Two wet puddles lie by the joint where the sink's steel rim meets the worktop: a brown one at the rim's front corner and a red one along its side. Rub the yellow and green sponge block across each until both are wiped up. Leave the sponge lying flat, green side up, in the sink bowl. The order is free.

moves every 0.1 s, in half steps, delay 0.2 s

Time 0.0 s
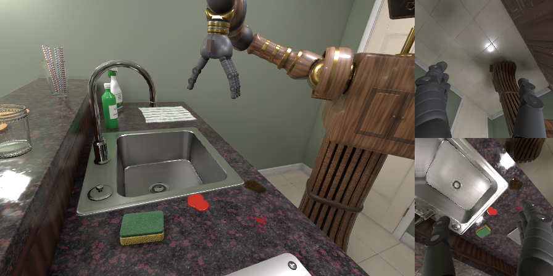C525 R507529406500600500592500462126t500425645i523574647m500574647r477574647e534490485 L719544311500600500408500538126t500576645i523426647m500426647r477426647e767448371

hold
Ri500503499r500503499
Ri500511495r500511495
Ri500517491r500517491
Ri500519489r500519489
Ri500516489r500516489
Ri500512491r500512491
Ri500508493r500508493
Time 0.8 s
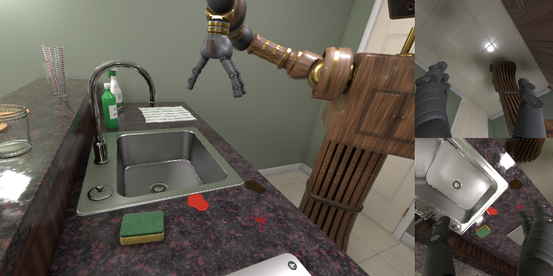C525 R507529406500600500592500462126t500425645i523592637m500574647r477592637e534490485 L719545311500600500408500538126t500576645i523426647m500426647r477426647e767448371

Ri500505496r500505496
hold
R500496500 L500496500
R500486500e500486500 L500486500e500486500
R502472501e497476501 L502472501e501472498
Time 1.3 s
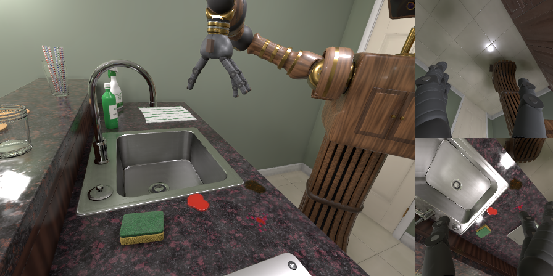C525 R507529406500600500592500462126t500424645i523603629m500574647r477603629e534490485 L719544311500600500408500538126t500576645i523426647m500426647r477426647e767448371

R502460501e497464501 L502462501e501460498
R499452502e503450499 L499452502e499456502
R499446502e507440500 L500446500e497454505
R500452500e504448500 L500452500e500458504
R501460498e500460500 L500460500e500460500
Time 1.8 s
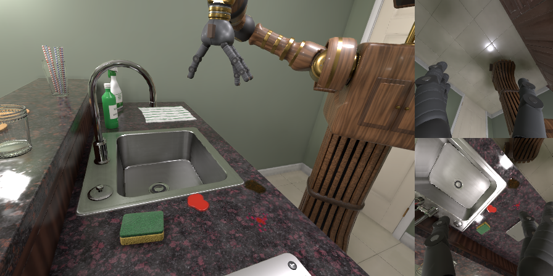C525 R507519406500600500592500462126t500424645i523603629m500574647r477603629e534481485 L719534311500600500408500538126t500576645i523426647m500426647r477426647e767440371

R500462500e498462499 L500460500e501460498
R500456500e500456500 L500456500e500458500
R500456500e500458500 L500456500e500458500
R502456501e500458500 L502456501e500458500
R502458501e500458500 L502458501e500458500
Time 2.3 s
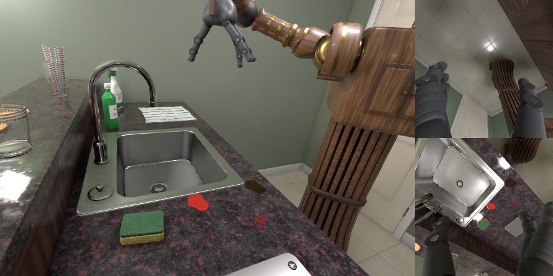C525 R507507406500600500592500462126t500424645i523603629m500574647r477603629e535468485 L719522311500600500408500538126t500576645i523426647m500426647r477426647e767428372

R500458500e500460500 L500460500e500460500
R500460500e500462500 L500462500e500460500
R500462500e500464500 L500462500e500460500
R499466502e496472500 L500466500e502462497
R499476502e493486500 L500476500e501470494
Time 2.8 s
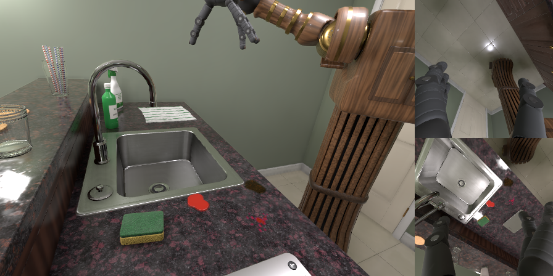C525 R507496406500600500592500462126t500424645i523603629m500574647r477603629e535456485 L719511311500600500408500538126t500576645i523426647m500426647r477426647e767416372

Re496496500 Le502486497
hold
hold
hold
R502498501 L501498503
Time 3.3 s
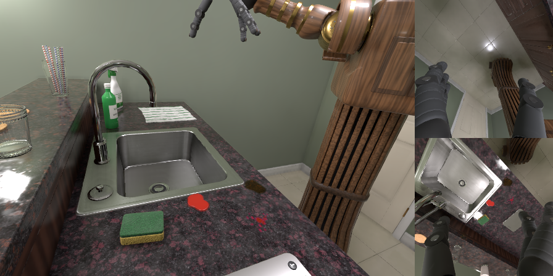C525 R507492406500600500592500462126t500424645i523603629m500574647r477603629e534453485 L719507311500600500408500538126t500576645i523426647m500426647r477426647e767410371

L501498503
R501500498
R502506492497502498500
R502514485495502497500
R504520477491502495500
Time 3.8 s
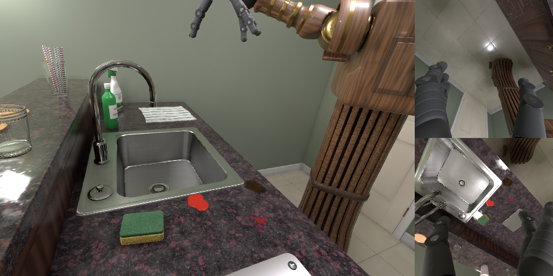C525 R507492406500600500592500461126t500424645i523603629m500574647r477603629e534452485 L719507311500600500408500538126t500576645i523426647m500426647r477426647e767410371

R507528469488506493500
R511534462485508491500
R513540454484508488500
R515544448482510487500
R517548445479514485500
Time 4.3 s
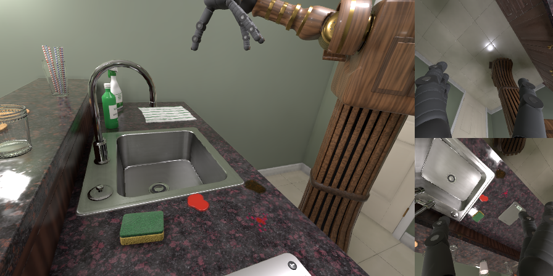C525 R509500397507599489590489457126t500424645i523603629m500574647r477603629e532457484 L719507311500600500408500538126t500576645i523426647m500426647r477426647e767410371

R520550440476518481500
R521552438476520478500
R522554436475522476500
R524554437474526473500
R521552438474530473500
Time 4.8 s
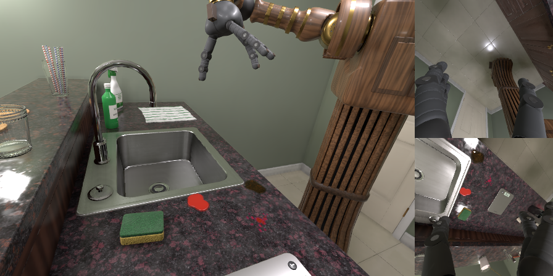C525 R514514381520592467578465449126t500424645i523603629m500574647r477603629e530463482 L719507311500600500408500538126t500576645i523426647m500426647r477426647e767410371

R518550439474532470500
R516550442475536468500e497550498
R512550449476540467500e498552499 L501498503
R505548456477542465500e501552505
R497548463478544463500e501528503 L500500500
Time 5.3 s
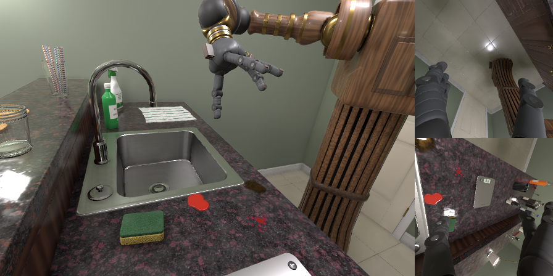C525 R520528363529574439546434441126t500424645i523603629m500574647r477603629e528475481 L719507311500600500408500538126t500576645i523426647m500426647r477426647e767410371

R488550469479546464500e504534505 L498500499
R482550475481548465500e508552514
R479550485484548465500e513558517
R475550499486548466500e510546515
R472552509486548468500e513540517
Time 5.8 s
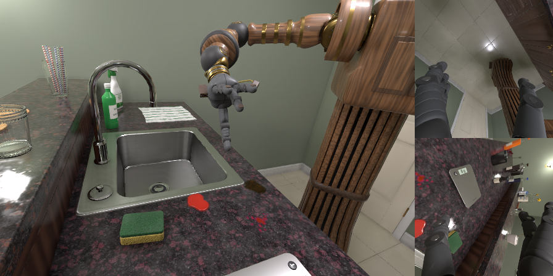C525 R517542354518551416494415447126t500424645i523603629m500574647r477603629e529488483 L719507311500600500408500538126t500576645i523426647m500426647r477426647e766410371

R469554517488546469500e516544519
R468554523490546471500e516540519 L502500501
R466552529492546474500
R467552536493542477500
R469550540493540480500
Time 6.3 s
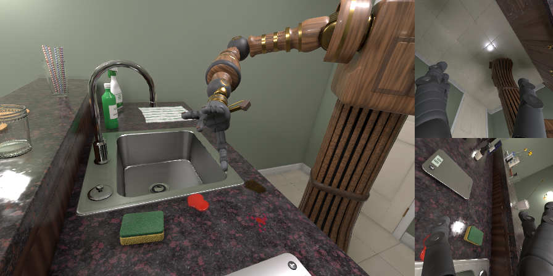C525 R508556358492539408450419470126t500424645i523603629m500574647r477603629e533500488 L719507311500600500408500538126t500576645i523426647m500426647r477426647e767410371

R473546542494536483500
R477540542496534484500
R480536542497530486500
R483532536497524489500
R486526531498520492500
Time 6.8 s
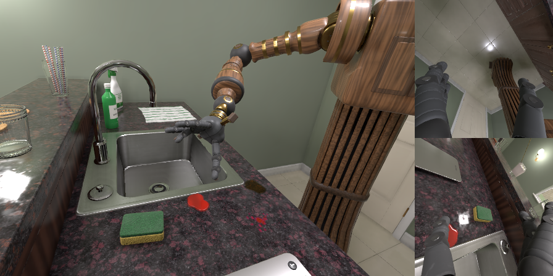C525 R500569369466537413430429497126t500424645i523603629m500574647r477603629e538507493 L719507311500600500408500538126t500576645i523426647m500426647r477426647e767410371

R490518524499516495500
R494514518500510496500
R497508512499506497500
hold
R502498501 L502498501
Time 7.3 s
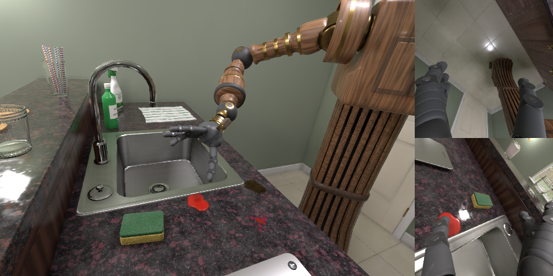C525 R496575376456539419425434509126t500424645i523603629m500574647r477603629e540509496 L718507311500600500408500539126t500576645i523426647m500426647r477426647e767410371

R500498496 L501500498
hold
R499500497500502500500t500505500m500495500
R497500493499506497500t500512500m500488500
R496500488497512493500t500511500m500489500
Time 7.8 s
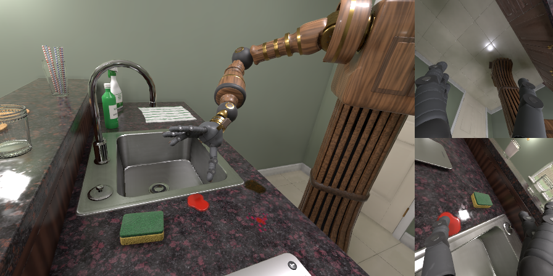C525 R496575376456538419425434510126t500425645i523603629m500573647r477603629e541510496 L719507311500600500408500538126t500576645i523426647m500426647r477426647e767410371

R494502483494522490500t500510499m500490499
R490504478495528485500t500508499m500489499
R490504473495530485500t500506500m500489500
R491506469493530484500t500506500m500495500 L501500498
R491506469494530483500t500507500m500495500
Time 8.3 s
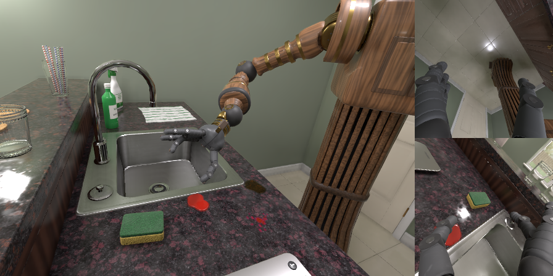C525 R494576372445540426423442526097t500440645i523603629m500555646r477603629e546523494 L719507311500600500408500538126t500576645i523426647m500426647r477426647e767410371

R491504472494532483500t500508500m500497500
R491504472493532484500t500505501i500498502m500484500r500498502
R491504472493532484500t500500499i500500501m500499500r500500501
R490504471493532484500t500502499
R490504471493530484500
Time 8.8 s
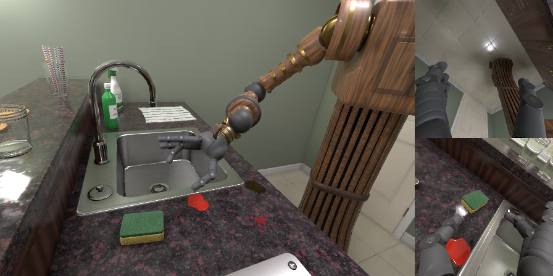C525 R491578364432545442426457552078t500447646i523602630m500543647r477602630e557544480 L719507311500600500408500538126t500576645i523426647m500426647r477426647e767410371

R489504472493530484500t500502500
R489502475493532484500i500501499r500501499 L501498503
R490502473493532484500 L501498503
R489504472494532483500 L498500499
R487504471494532483500i500502498r500502498
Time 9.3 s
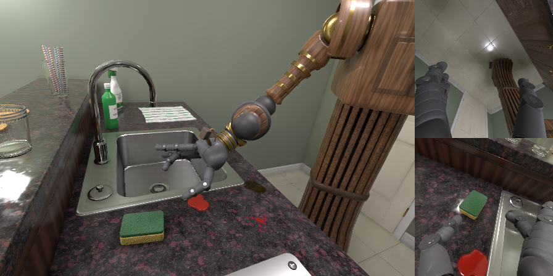C525 R488579356426553460440472574082t500449645i523601631m500548646r477601631e564554460 L719507312500600500408500538126t500576645i523426647m500426647r477426647e767410371

R488504469493532484500
R488504469493532484500
R490502471493530484500 L501498503
R490502473493530484500 L501498503
R491502472493528484500 L503498502
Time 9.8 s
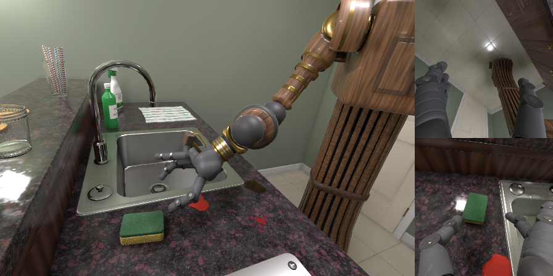C525 R484581348426563479462485591082t500449645i523601631m500548646r477601631e567555438 L719507311500600500408500538126t500576645i523426647m500426647r477426647e767410371

R491502476496520488500 L502500501
R495502485497514493500
R499500495
hold
R500498504500500500500
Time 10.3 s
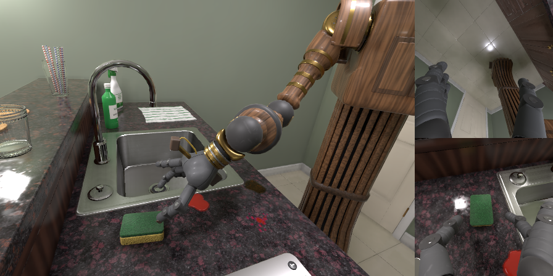C525 R482582342429570491480493598081t500449645i523601631m500548646r477601631e567549422 L719507311500600500408500539126t500576645i523426647m500426647r477426647e767410371

R499498502 L501498503
R502500497 L501500498
hold
R499502497
R489510498
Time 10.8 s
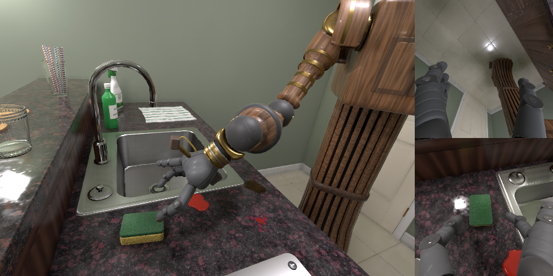C525 R482582342430570491480493598081t500449645i523601631m500548646r477601631e567549421 L719507311500600500408500538126t500576645i523426647m500426647r477426647e767410371

R479524497
R466540494
R462550489498498499500
R471550490
R481544493t500505500i500502498m500495500r500502498
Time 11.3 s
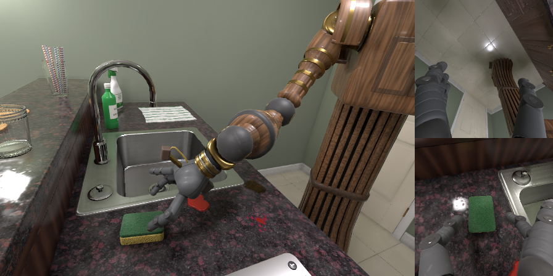C525 R477589341430570491480493598082t500449645i523601631m500548646r477601631e566547418 L719507311500600500408500538126t500576645i523426647m500426647r477426647e767410371

R488536497500500500500t500512500m500488500
R493526500m500488500
R497514501t500509500m500488500
Rt500506500m500494500
Rt500510500m500495500
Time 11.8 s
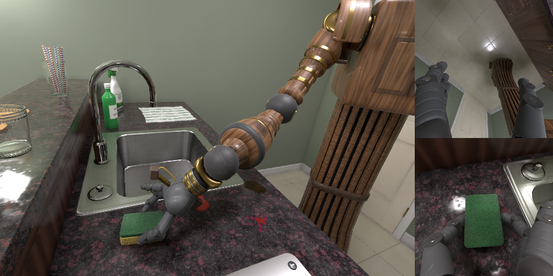C525 R472599339430571490479493598062t500458645i523600631m500538646r477600631e564542413 L719507311500600500408500538126t500576645i523426647m500426647r477426647e767410371

Rt500504500m500495500 L501498503
R501500503t500505500
R499500502t500505500m500495500
Rm500495500
Rt500501499m500498499
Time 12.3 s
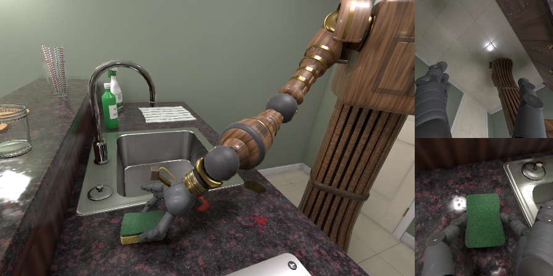C525 R473599339430571490479493598054t500463645i523600631m500535647r477600631e565542412 L719507311500600500408500538126t500576645i523426647m500426647r477426647e767410371

R500500500t500505499i500501499m500493499r500501499
Rt500508498i500499501m500487497r500499501 L501498503
R500496500t500510498i500495504m500485497r500495504
R501482498i500493505m500488498r500493505
R505470503i500493505r500493505
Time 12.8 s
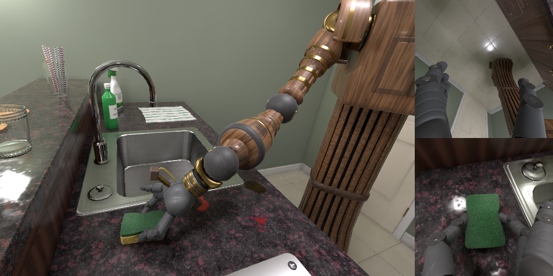C525 R472599339430571490479493598047t500466645i523599633m500531646r477599633e564542412 L719507311500600500408500538126t500576645i523426647m500426647r477426647e767410371

R524468519500496500500t500507499i500493505r500493505 L502500501
R546474537500492500500i500493504r500493504
R561484553500490500500i500494504r500494504
R572494562501488498500i500496502r500496502 L501496505
R578504561501488498500i500496502r500496502 L501498503
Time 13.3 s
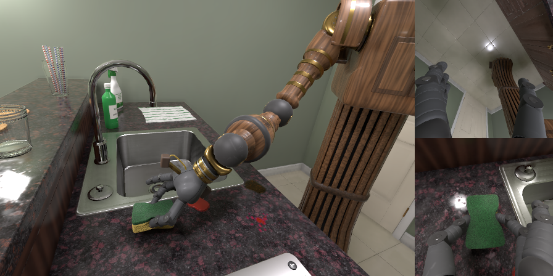C525 R479593345430571487475493597041t500469644i523588640m500528646r477588640e566549422 L719507311500600500408500539126t500576645i523426647m500426647r477426647e767410371

R576508557501488498500i500497501r500497501
R572508555501488498500i500497501r500497501
R567508552501490498500i500498501r500498501 L501500498
R547518538500494500500
R524528522500496500500
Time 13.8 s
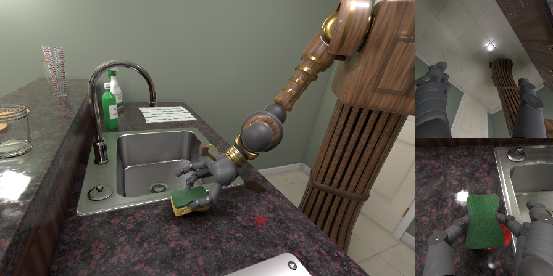C525 R500594360433572480464493593040t500470644i523582643m500528646r477582643e573559448 L719507311500600500408500538126t500576645i523426647m500426647r477426647e767410371

R508530510
R501528503
R500518500
R503510502
R509506505
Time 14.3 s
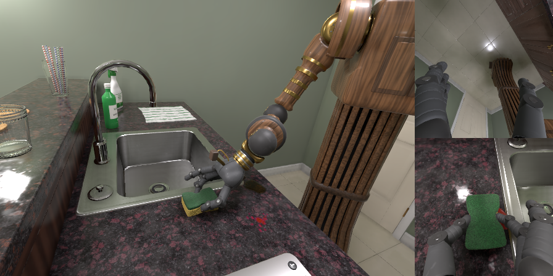C525 R505600364434572478462493592040t500470644i523581643m500528646r477581643e577561456 L719507311500600500408500538126t500576645i523426647m500426647r477426647e767410371

R508506507 L499498502
R500508504 L497500498
R491508499
R486506496i500501500
R484504495
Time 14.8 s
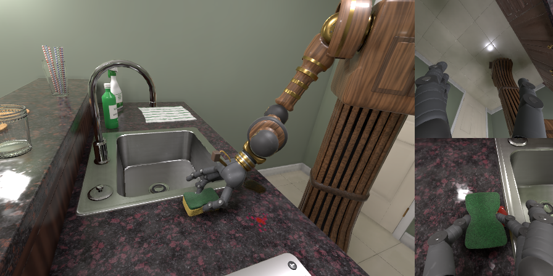C525 R506600365434571478462493592040t500470644i523581643m500528646r477582643e578562457 L719507311500600500408500538126t500576645i523426647m500426647r477426647e767410371

R488504497 L497498501
hold
Ri500501499
R497506498 L500500500
Ri500500499
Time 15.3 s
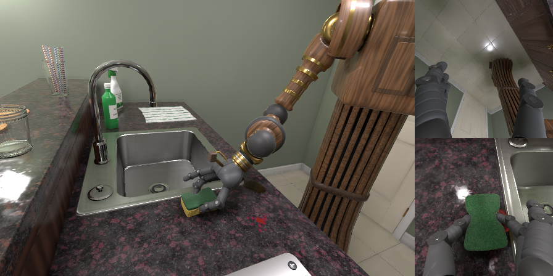C525 R504600364434572478462493592040t500470644i523583643m500528646r477582643e577561455 L719507311500600500408500538126t500576645i523426647m500426647r477426647e766410371

Ri500499500
Rr500499500
R497504501
hold
R497506501
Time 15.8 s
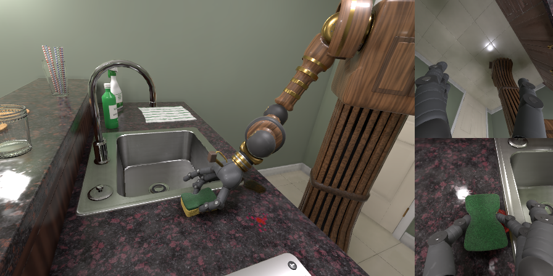C525 R504600364434572478462493592040t500470644i523582643m500528646r477582643e577561455 L719507311500600500408500539126t500576645i523426647m500426647r477426647e767410371

R497506498
R494498499
R488480504
R483474518
R484486539
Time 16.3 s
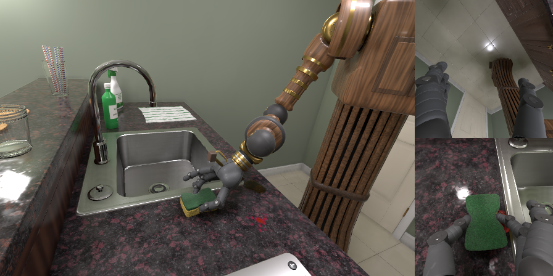C525 R504600364434572478462493592040t500470644i523582643m500528646r477582643e576561455 L719507311500600500408500538126t500576645i523426647m500426647r477426647e767411371

R490504548
R501516533 L501498503
R507520516
R509516505
R513510505
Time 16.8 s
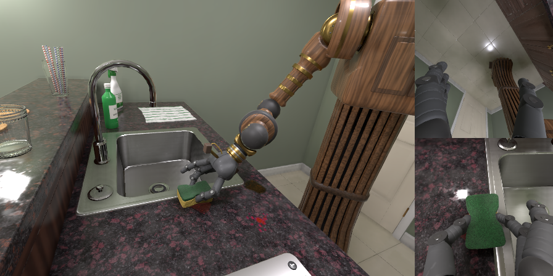C525 R501599372434572478462493592040t500470644i523582643m500528646r477582643e571558464 L719507311500600500408500538126t500576645i523426647m500426647r477426647e767410371

R515508509
R508508510 L497498501
R500508504
R489506498 L498500499
R479504492
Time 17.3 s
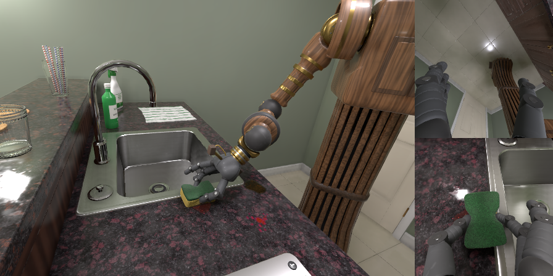C525 R504600373433571478462493592040t500470644i523582643m500528646r477582643e573559466 L719507311500600500408500538126t500576645i523426647m500426647r477426647e767410371

R476504490
R478506494
R489504498
R506504506
R520504510
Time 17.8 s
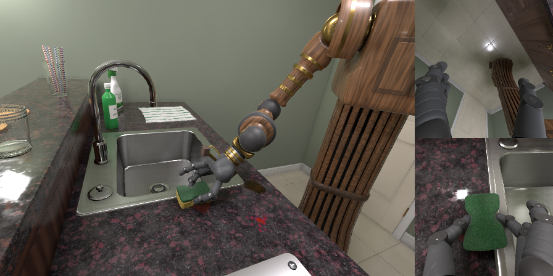C525 R499601371434572478462493592039t500470644i523582643m500527646r477582643e571558463 L719507311500600500408500539126t500576645i523426647m500426647r477426647e767410371

R528506512
R533506508
R537504501
R535504495
R526506488
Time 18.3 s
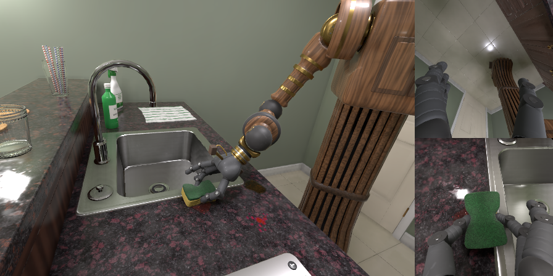C525 R505600373434571478462493592040t500470644i523582643m500528646r477582643e574559466 L719507311500600500408500538126t500576645i523426647m500426647r477426647e767410371

R511506481
R496504476
R480502472
R468504472
R459504475
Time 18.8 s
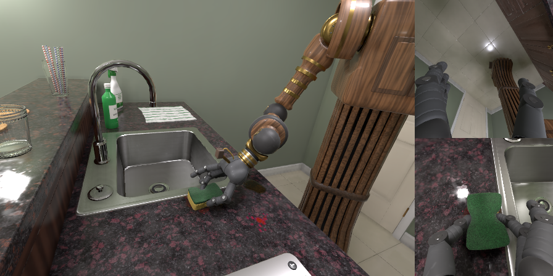C525 R509601369434571478462493592040t500471644i523582643m500529646r477582643e579562462 L719507311500600500408500538126t500576645i523426647m500426647r477426647e767410371

R454504487
R457504498
R464504506
R476504516
R490504524
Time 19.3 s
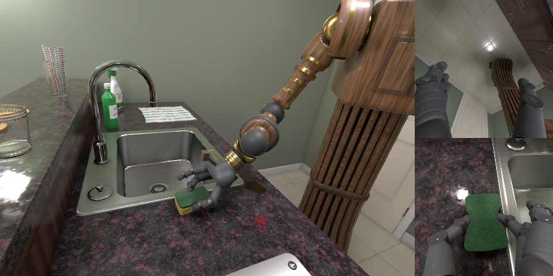C525 R499601365434572478462493592040t500471644i523582643m500528646r477582643e573560456 L719507311500600500408500538126t500576645i523426647m500426647r477426647e767410371

R506504529
R521504531
R534504529
R541504525
R540496519
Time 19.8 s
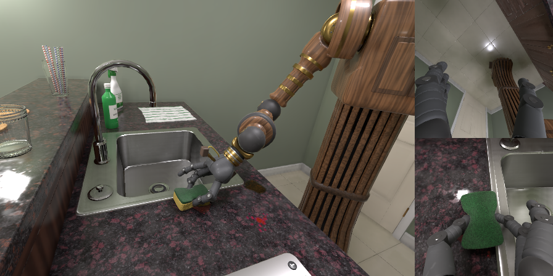C525 R500600371434571478462493592039t500468644i523582643m500526646r477582643e571558462 L719507311500600500408500538126t500576645i523426647m500426647r477426647e767410371

R530480513
R534470513
R558472520501498498500
R582480530501494498500
R592484537501494498500 L502498504
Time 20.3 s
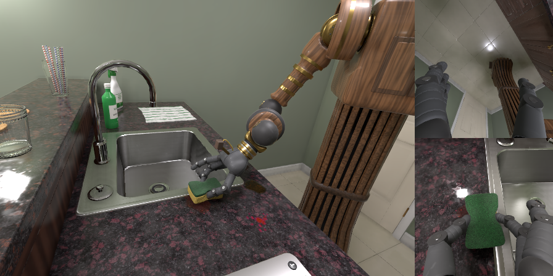C525 R510596375434572478462493592040t500469644i523582643m500527646r477582643e575559469 L719507311500600500408500538126t500576645i523426647m500426647r477426647e767410371

R584488534501496498500
R563494524501496498500 L502500501
R535500512 L498502496
R511500504
R502500501
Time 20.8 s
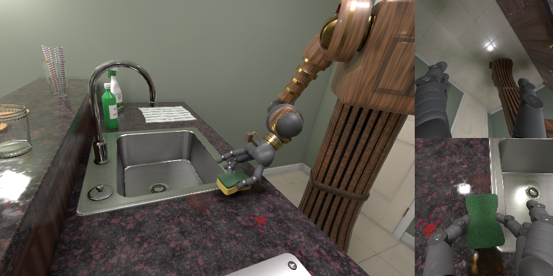C525 R532593383436573475457493590040t500469644i523582643m500527646r477582643e588562479 L719507312500600500408500538126t500576645i523426647m500426647r477426647e767410371

hold
R502500501
hold
R508500502
R520502505
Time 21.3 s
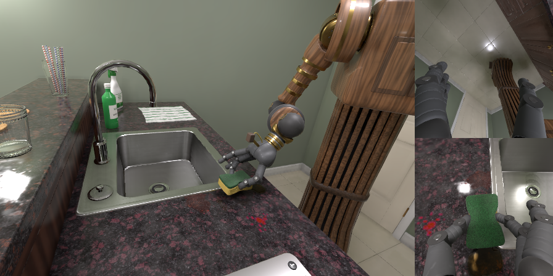C525 R532593383436573476457493590040t500469644i523582643m500527646r477582643e589562480 L719507311500600500408500538126t500576645i523426647m500426647r477426647e767410371

R539504512504500500500
R560504520507500500500
R574508524507500500500
R574514524507502500500
R555520517
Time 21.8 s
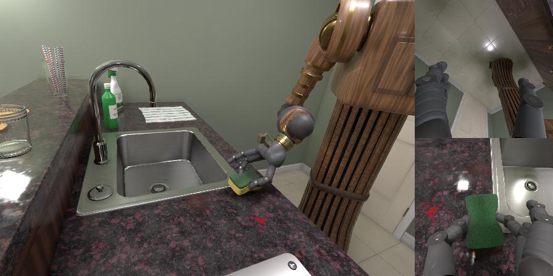C525 R543594387437574478457490590040t500469644i523582643m500527646r477582643e601564480 L719507311500600500408500538126t500576645i523426647m500426647r477426647e767410371

R525528505502500501500
R500528500
R484518495
R476510490
R469506486
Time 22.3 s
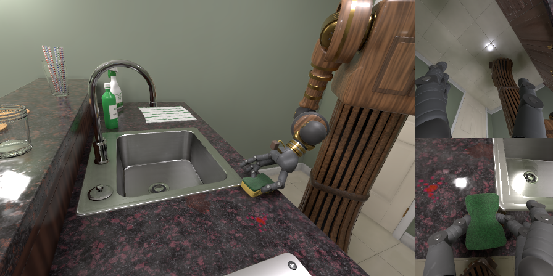C525 R552600389436574481457487590039t500470644i523582643m500527646r477582643e620565480 L719507311500600500408500538126t500576645i523426647m500426647r477426647e767410371

R471496490
R481478500t500505500
R492476521
R501490549
R507506555
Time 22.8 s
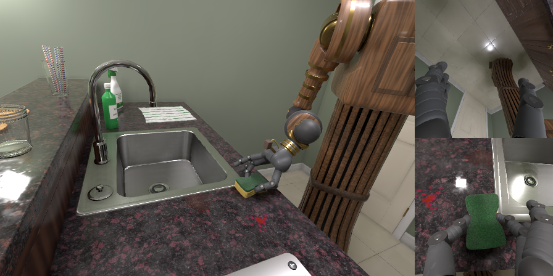C525 R546598388436575481457487590040t500470644i523582643m500527646r477582643e611566479 L719507311500600500408500538126t500576645i523426647m500426647r477426647e767410371

R510516534m500492499
R510518511
R508516502
R510512503t500506499
R515508506m500491498
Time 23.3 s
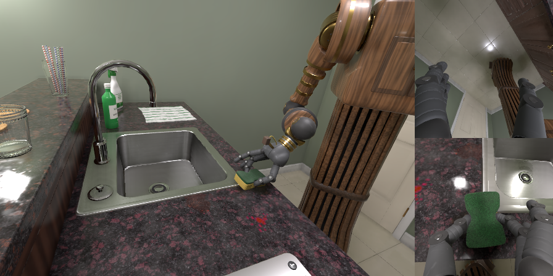C525 R548600397436574480457487590040t500470645i523582643m500528647r477582643e610562490 L719507312500600500408500538126t500576645i523426647m500426647r477426647e767410371

R522506502
R528504489
R524504472
R510504457
R487502455
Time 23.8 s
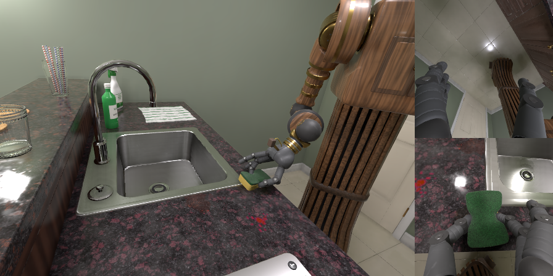C525 R553601395436574480458487590039t500472645i523582643m500529647r477582643e618563488 L719507312500600500408500538126t500576645i523426647m500426647r477426647e767410371

R460502469
R446504496
R450504526
R472504546
R505504554
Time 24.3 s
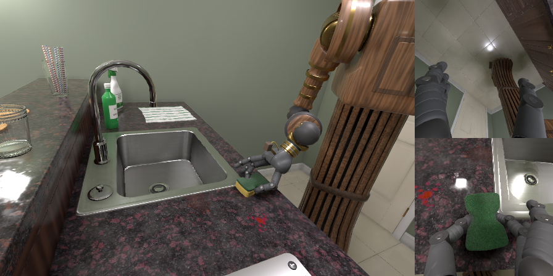C525 R546601389436574480457487590037t500472645i523582643m500527646r477582643e612565481 L719507311500600500408500538126t500576645i523426647m500426647r477426647e767410371

R536504538
R555504502
R546504469
R519504444m500491498
R486504442
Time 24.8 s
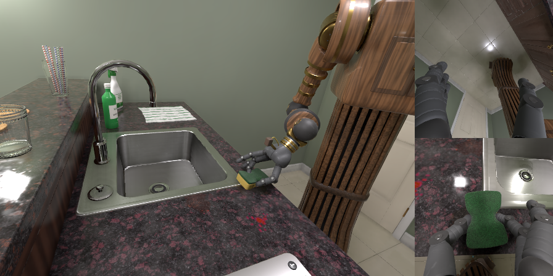C525 R552601396436574480457487590039t500471645i523582643m500528646r477582643e614562490 L719507312500600500408500538126t500576645i523426647m500426647r477426647e767411371

R453502462
R444496485
R460484501 L493498503
R469474509
R458466512501502498500
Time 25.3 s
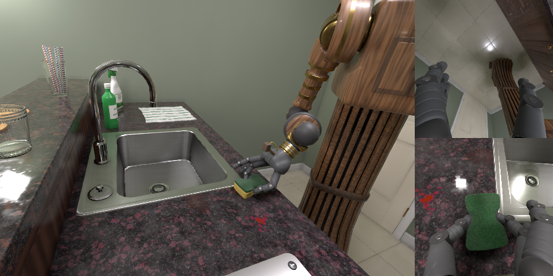C525 R545600387436575481457487590038t500472645i523582643m500527646r477582643e611566479 L719507311500600500408500538126t500576645i523426647m500426647r477426647e767411371

R440468518499506497500
R422476525499508497500
R415484529499508497500 L497498501
R419486526498506496500
R435488524499506497500
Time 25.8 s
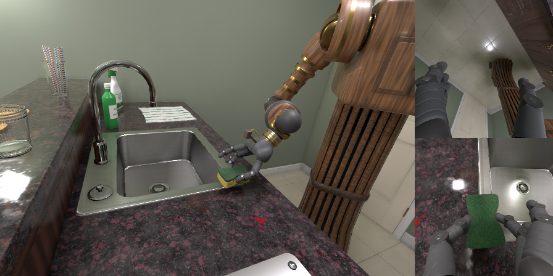C525 R529593392437576483461488591038t500471645i523582643m500526646r477582643e585558485 L719507311500600500408500538126t500576645i523426647m500426647r477426647e767410371

R455490517499504497500
R473494510
R489496503500502500500
hold
hold
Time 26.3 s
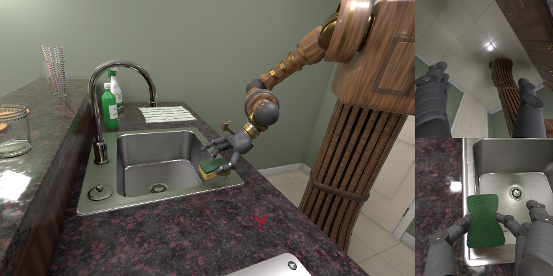C525 R515590397438577485464490593038t500471645i523582643m500526646r477582643e561542491 L719507311500600500408500538126t500576645i523426647m500426647r477426647e767410371

hold
hold
hold
R497500501
hold
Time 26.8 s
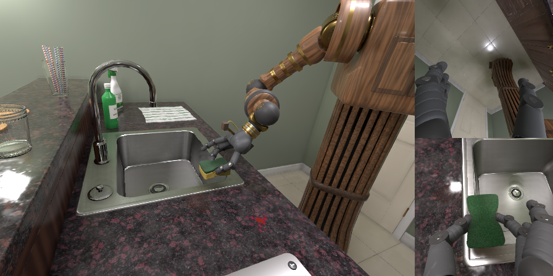C525 R516590397438577485465490593038t500471645i523582643m500526646r477582643e561542491 L719507312500600500408500538126t500576645i523426647m500426647r477426647e767410371

hold
R501500503
R502500501
R500498500 L503500502
R484498500
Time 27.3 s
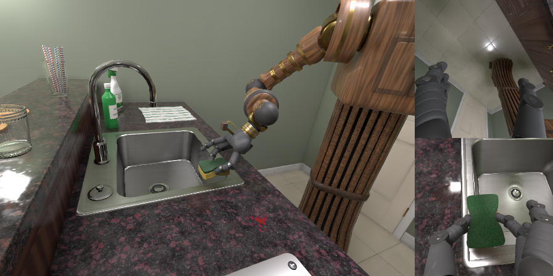C525 R515591397438577485465490593038t500471645i523582643m500526646r477582643e561542491 L719507311500600500408500538126t500576645i523426647m500426647r477426647e766410371

R463500503500502500500
R437500509499504497500
R415500510498506496500
R402498511498506496500 L499498502
R398498514499506497500
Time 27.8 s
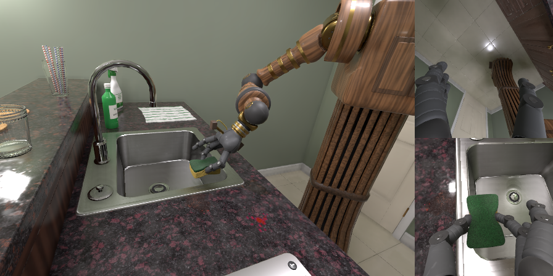C525 R505591398438578486467490594038t500471645i523582643m500526646r477582643e555536491 L719507311500600500408500539126t500576645i523426647m500426647r477426647e767410371

R396502510499508497500t500506499 L503500499
R400508508499506497500
R412530508499504497500
R427556510498504499500
R448578509
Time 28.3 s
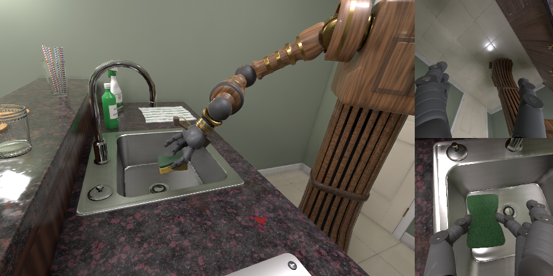C525 R477592402440579489473492596037t500471645i523582643m500526646r477582643e545527486 L719507311500600500408500538126t500576645i523426647m500426647r477426647e767411371

R465588507 L501498503
R475592506 L500500500
R478594506 L500500500
R477594503
R477594503
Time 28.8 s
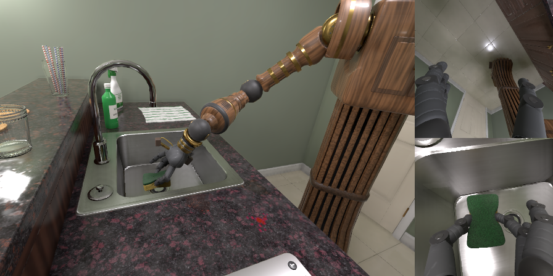C525 R464615404441580490474493596037t500471645i523582643m500526646r477582643e551541473 L719507311500600500408500538126t500576645i523426647m500426647r477426647e767410371

R482586503
R487574502
R493558500
R502540501
R504522500 L503498502
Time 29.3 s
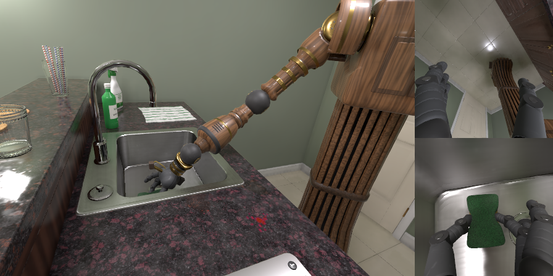C525 R458638404441580489474493596037t500471645i523582643m500526646r477582643e555548453 L719507311500600500408500538126t500576645i523426647m500426647r477426647e767410371

R502508501 L500498500
R501504503 L497500498
hold
R499502502
hold
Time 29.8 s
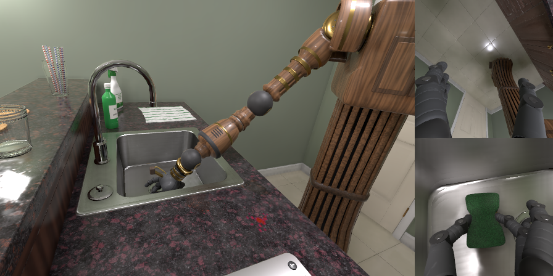C525 R459642404440579489474493596037t500471645i523582643m500526646r477582643e555547445 L719507311500600500408500538126t500576645i523426647m500426647r477426647e767410371

Rt500501499i500503499m500496499r500503499
R501500503t500490501i500510494m500509501r500510495
R501500498t500480501i500513492m500521501r500517489 L501498503
Rt500480500i500513491m500521500r500515490
Rt500482499i500511492m500518499r500511491
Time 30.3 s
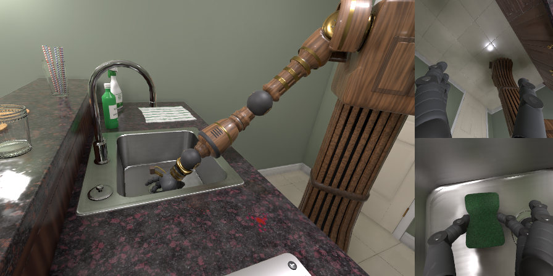C525 R459642405440579490474493596050t500465645i523588640m500533647r477589640e555547446 L719507311500600500408500539126t500576645i523426647m500426647r477426647e767410371

R499500497t500491499i500508494m500508499
Ri500505496m500502499 L502500501
Rt500500499m500499500
hold
hold
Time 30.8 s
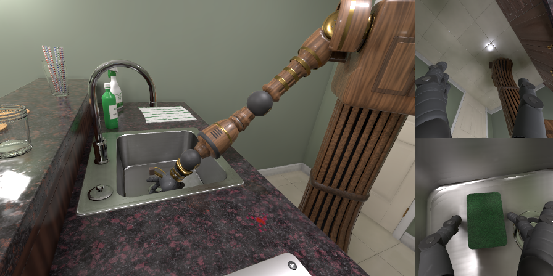C525 R459642404440580490474493596086t500448645i523603629m500551646r477602629e555547445 L719507311500600500408500538126t500576645i523426647m500426647r477426647e767410371

hold
hold
Rt500500501
R501498503
hold
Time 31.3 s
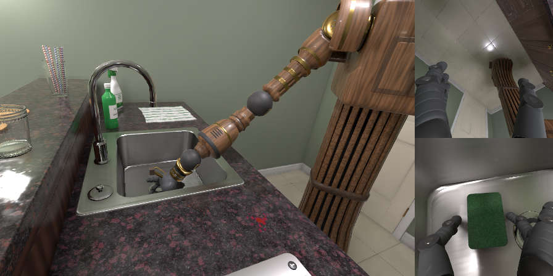C525 R459642404440580490474493596085t500448644i523602630m500550647r477602629e555547445 L719507311500600500408500538126t500576645i523426647m500426647r477426647e767410371

hold
R500490500
R500474500
R500456500
R502446501
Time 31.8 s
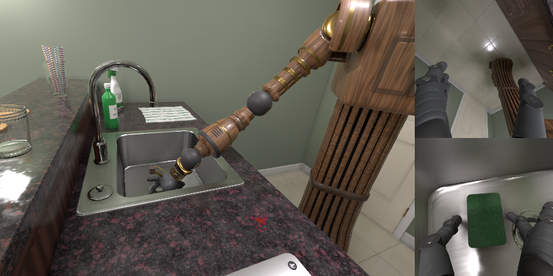C525 R459640405440580490474493596085t500448645i523602630m500550647r477602629e555547447 L719507311500600500408500538126t500576645i523426647m500426647r477426647e767410371

R510434499
R518420497
R523410497
R525406497
R526406495
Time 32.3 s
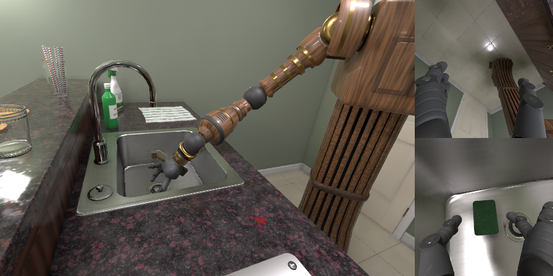C525 R461622404440579490474493596085t500448645i523602630m500550647r477602629e554546464 L719507311500600500408500538126t500576645i523426647m500426647r477426647e767410371

R526406495
R526410495
R525416497
R518432497
R513450498
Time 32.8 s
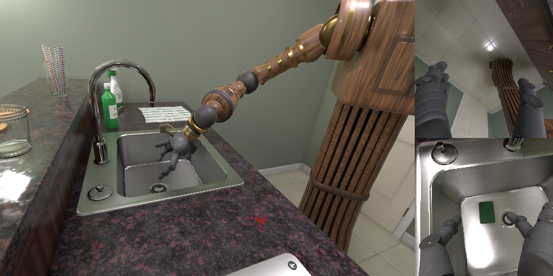C525 R469597403440579490474493596085t500448645i523602630m500550647r477602629e547533480 L719507311500600500408500538126t500576645i523426647m500426647r477426647e767410371

R507472500
R503490499
L501498503
R499498502
R497500501
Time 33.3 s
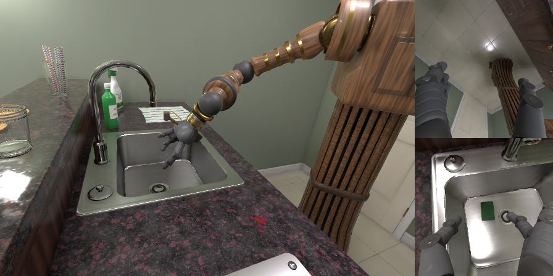C525 R472588402440580489474493596085t500448645i523602630m500550647r477602629e542523485 L719507311500600500408500538126t500576645i523426647m500426647r477426647e767410371

hold
hold
hold
hold
hold
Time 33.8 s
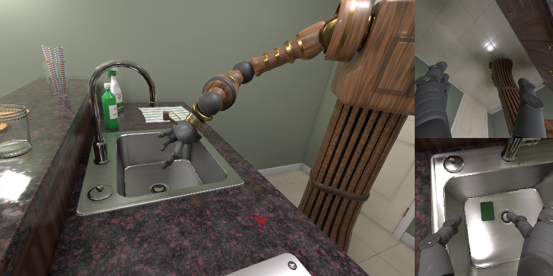C525 R471588402440580490474493596085t500448645i523602630m500550647r477602629e542523484 L718507311500600500408500538126t500576645i523426647m500426647r477426647e766410371

hold
hold
hold
hold
hold
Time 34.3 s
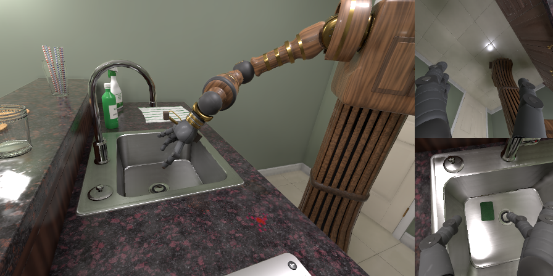C525 R471588402440580490474493596085t500448645i523602630m500550647r477602629e542523484 L718507311500600500408500539126t500576645i523426647m500426647r477426647e766410371

hold
hold
hold
hold
R502498501
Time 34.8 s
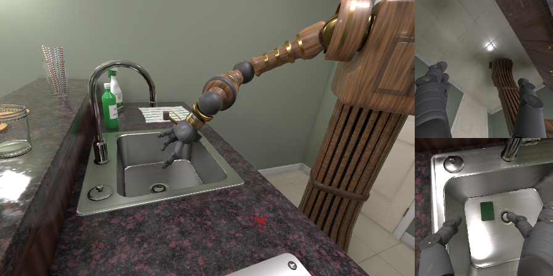C525 R471588402440580490474493596085t500448645i523602630m500550647r477602629e542523484 L718507311500600500408500539126t500576645i523426647m500426647r477426647e766410371

R502498501500500500500 L504498505
R502498497
L501500498
hold
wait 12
L501498503
done
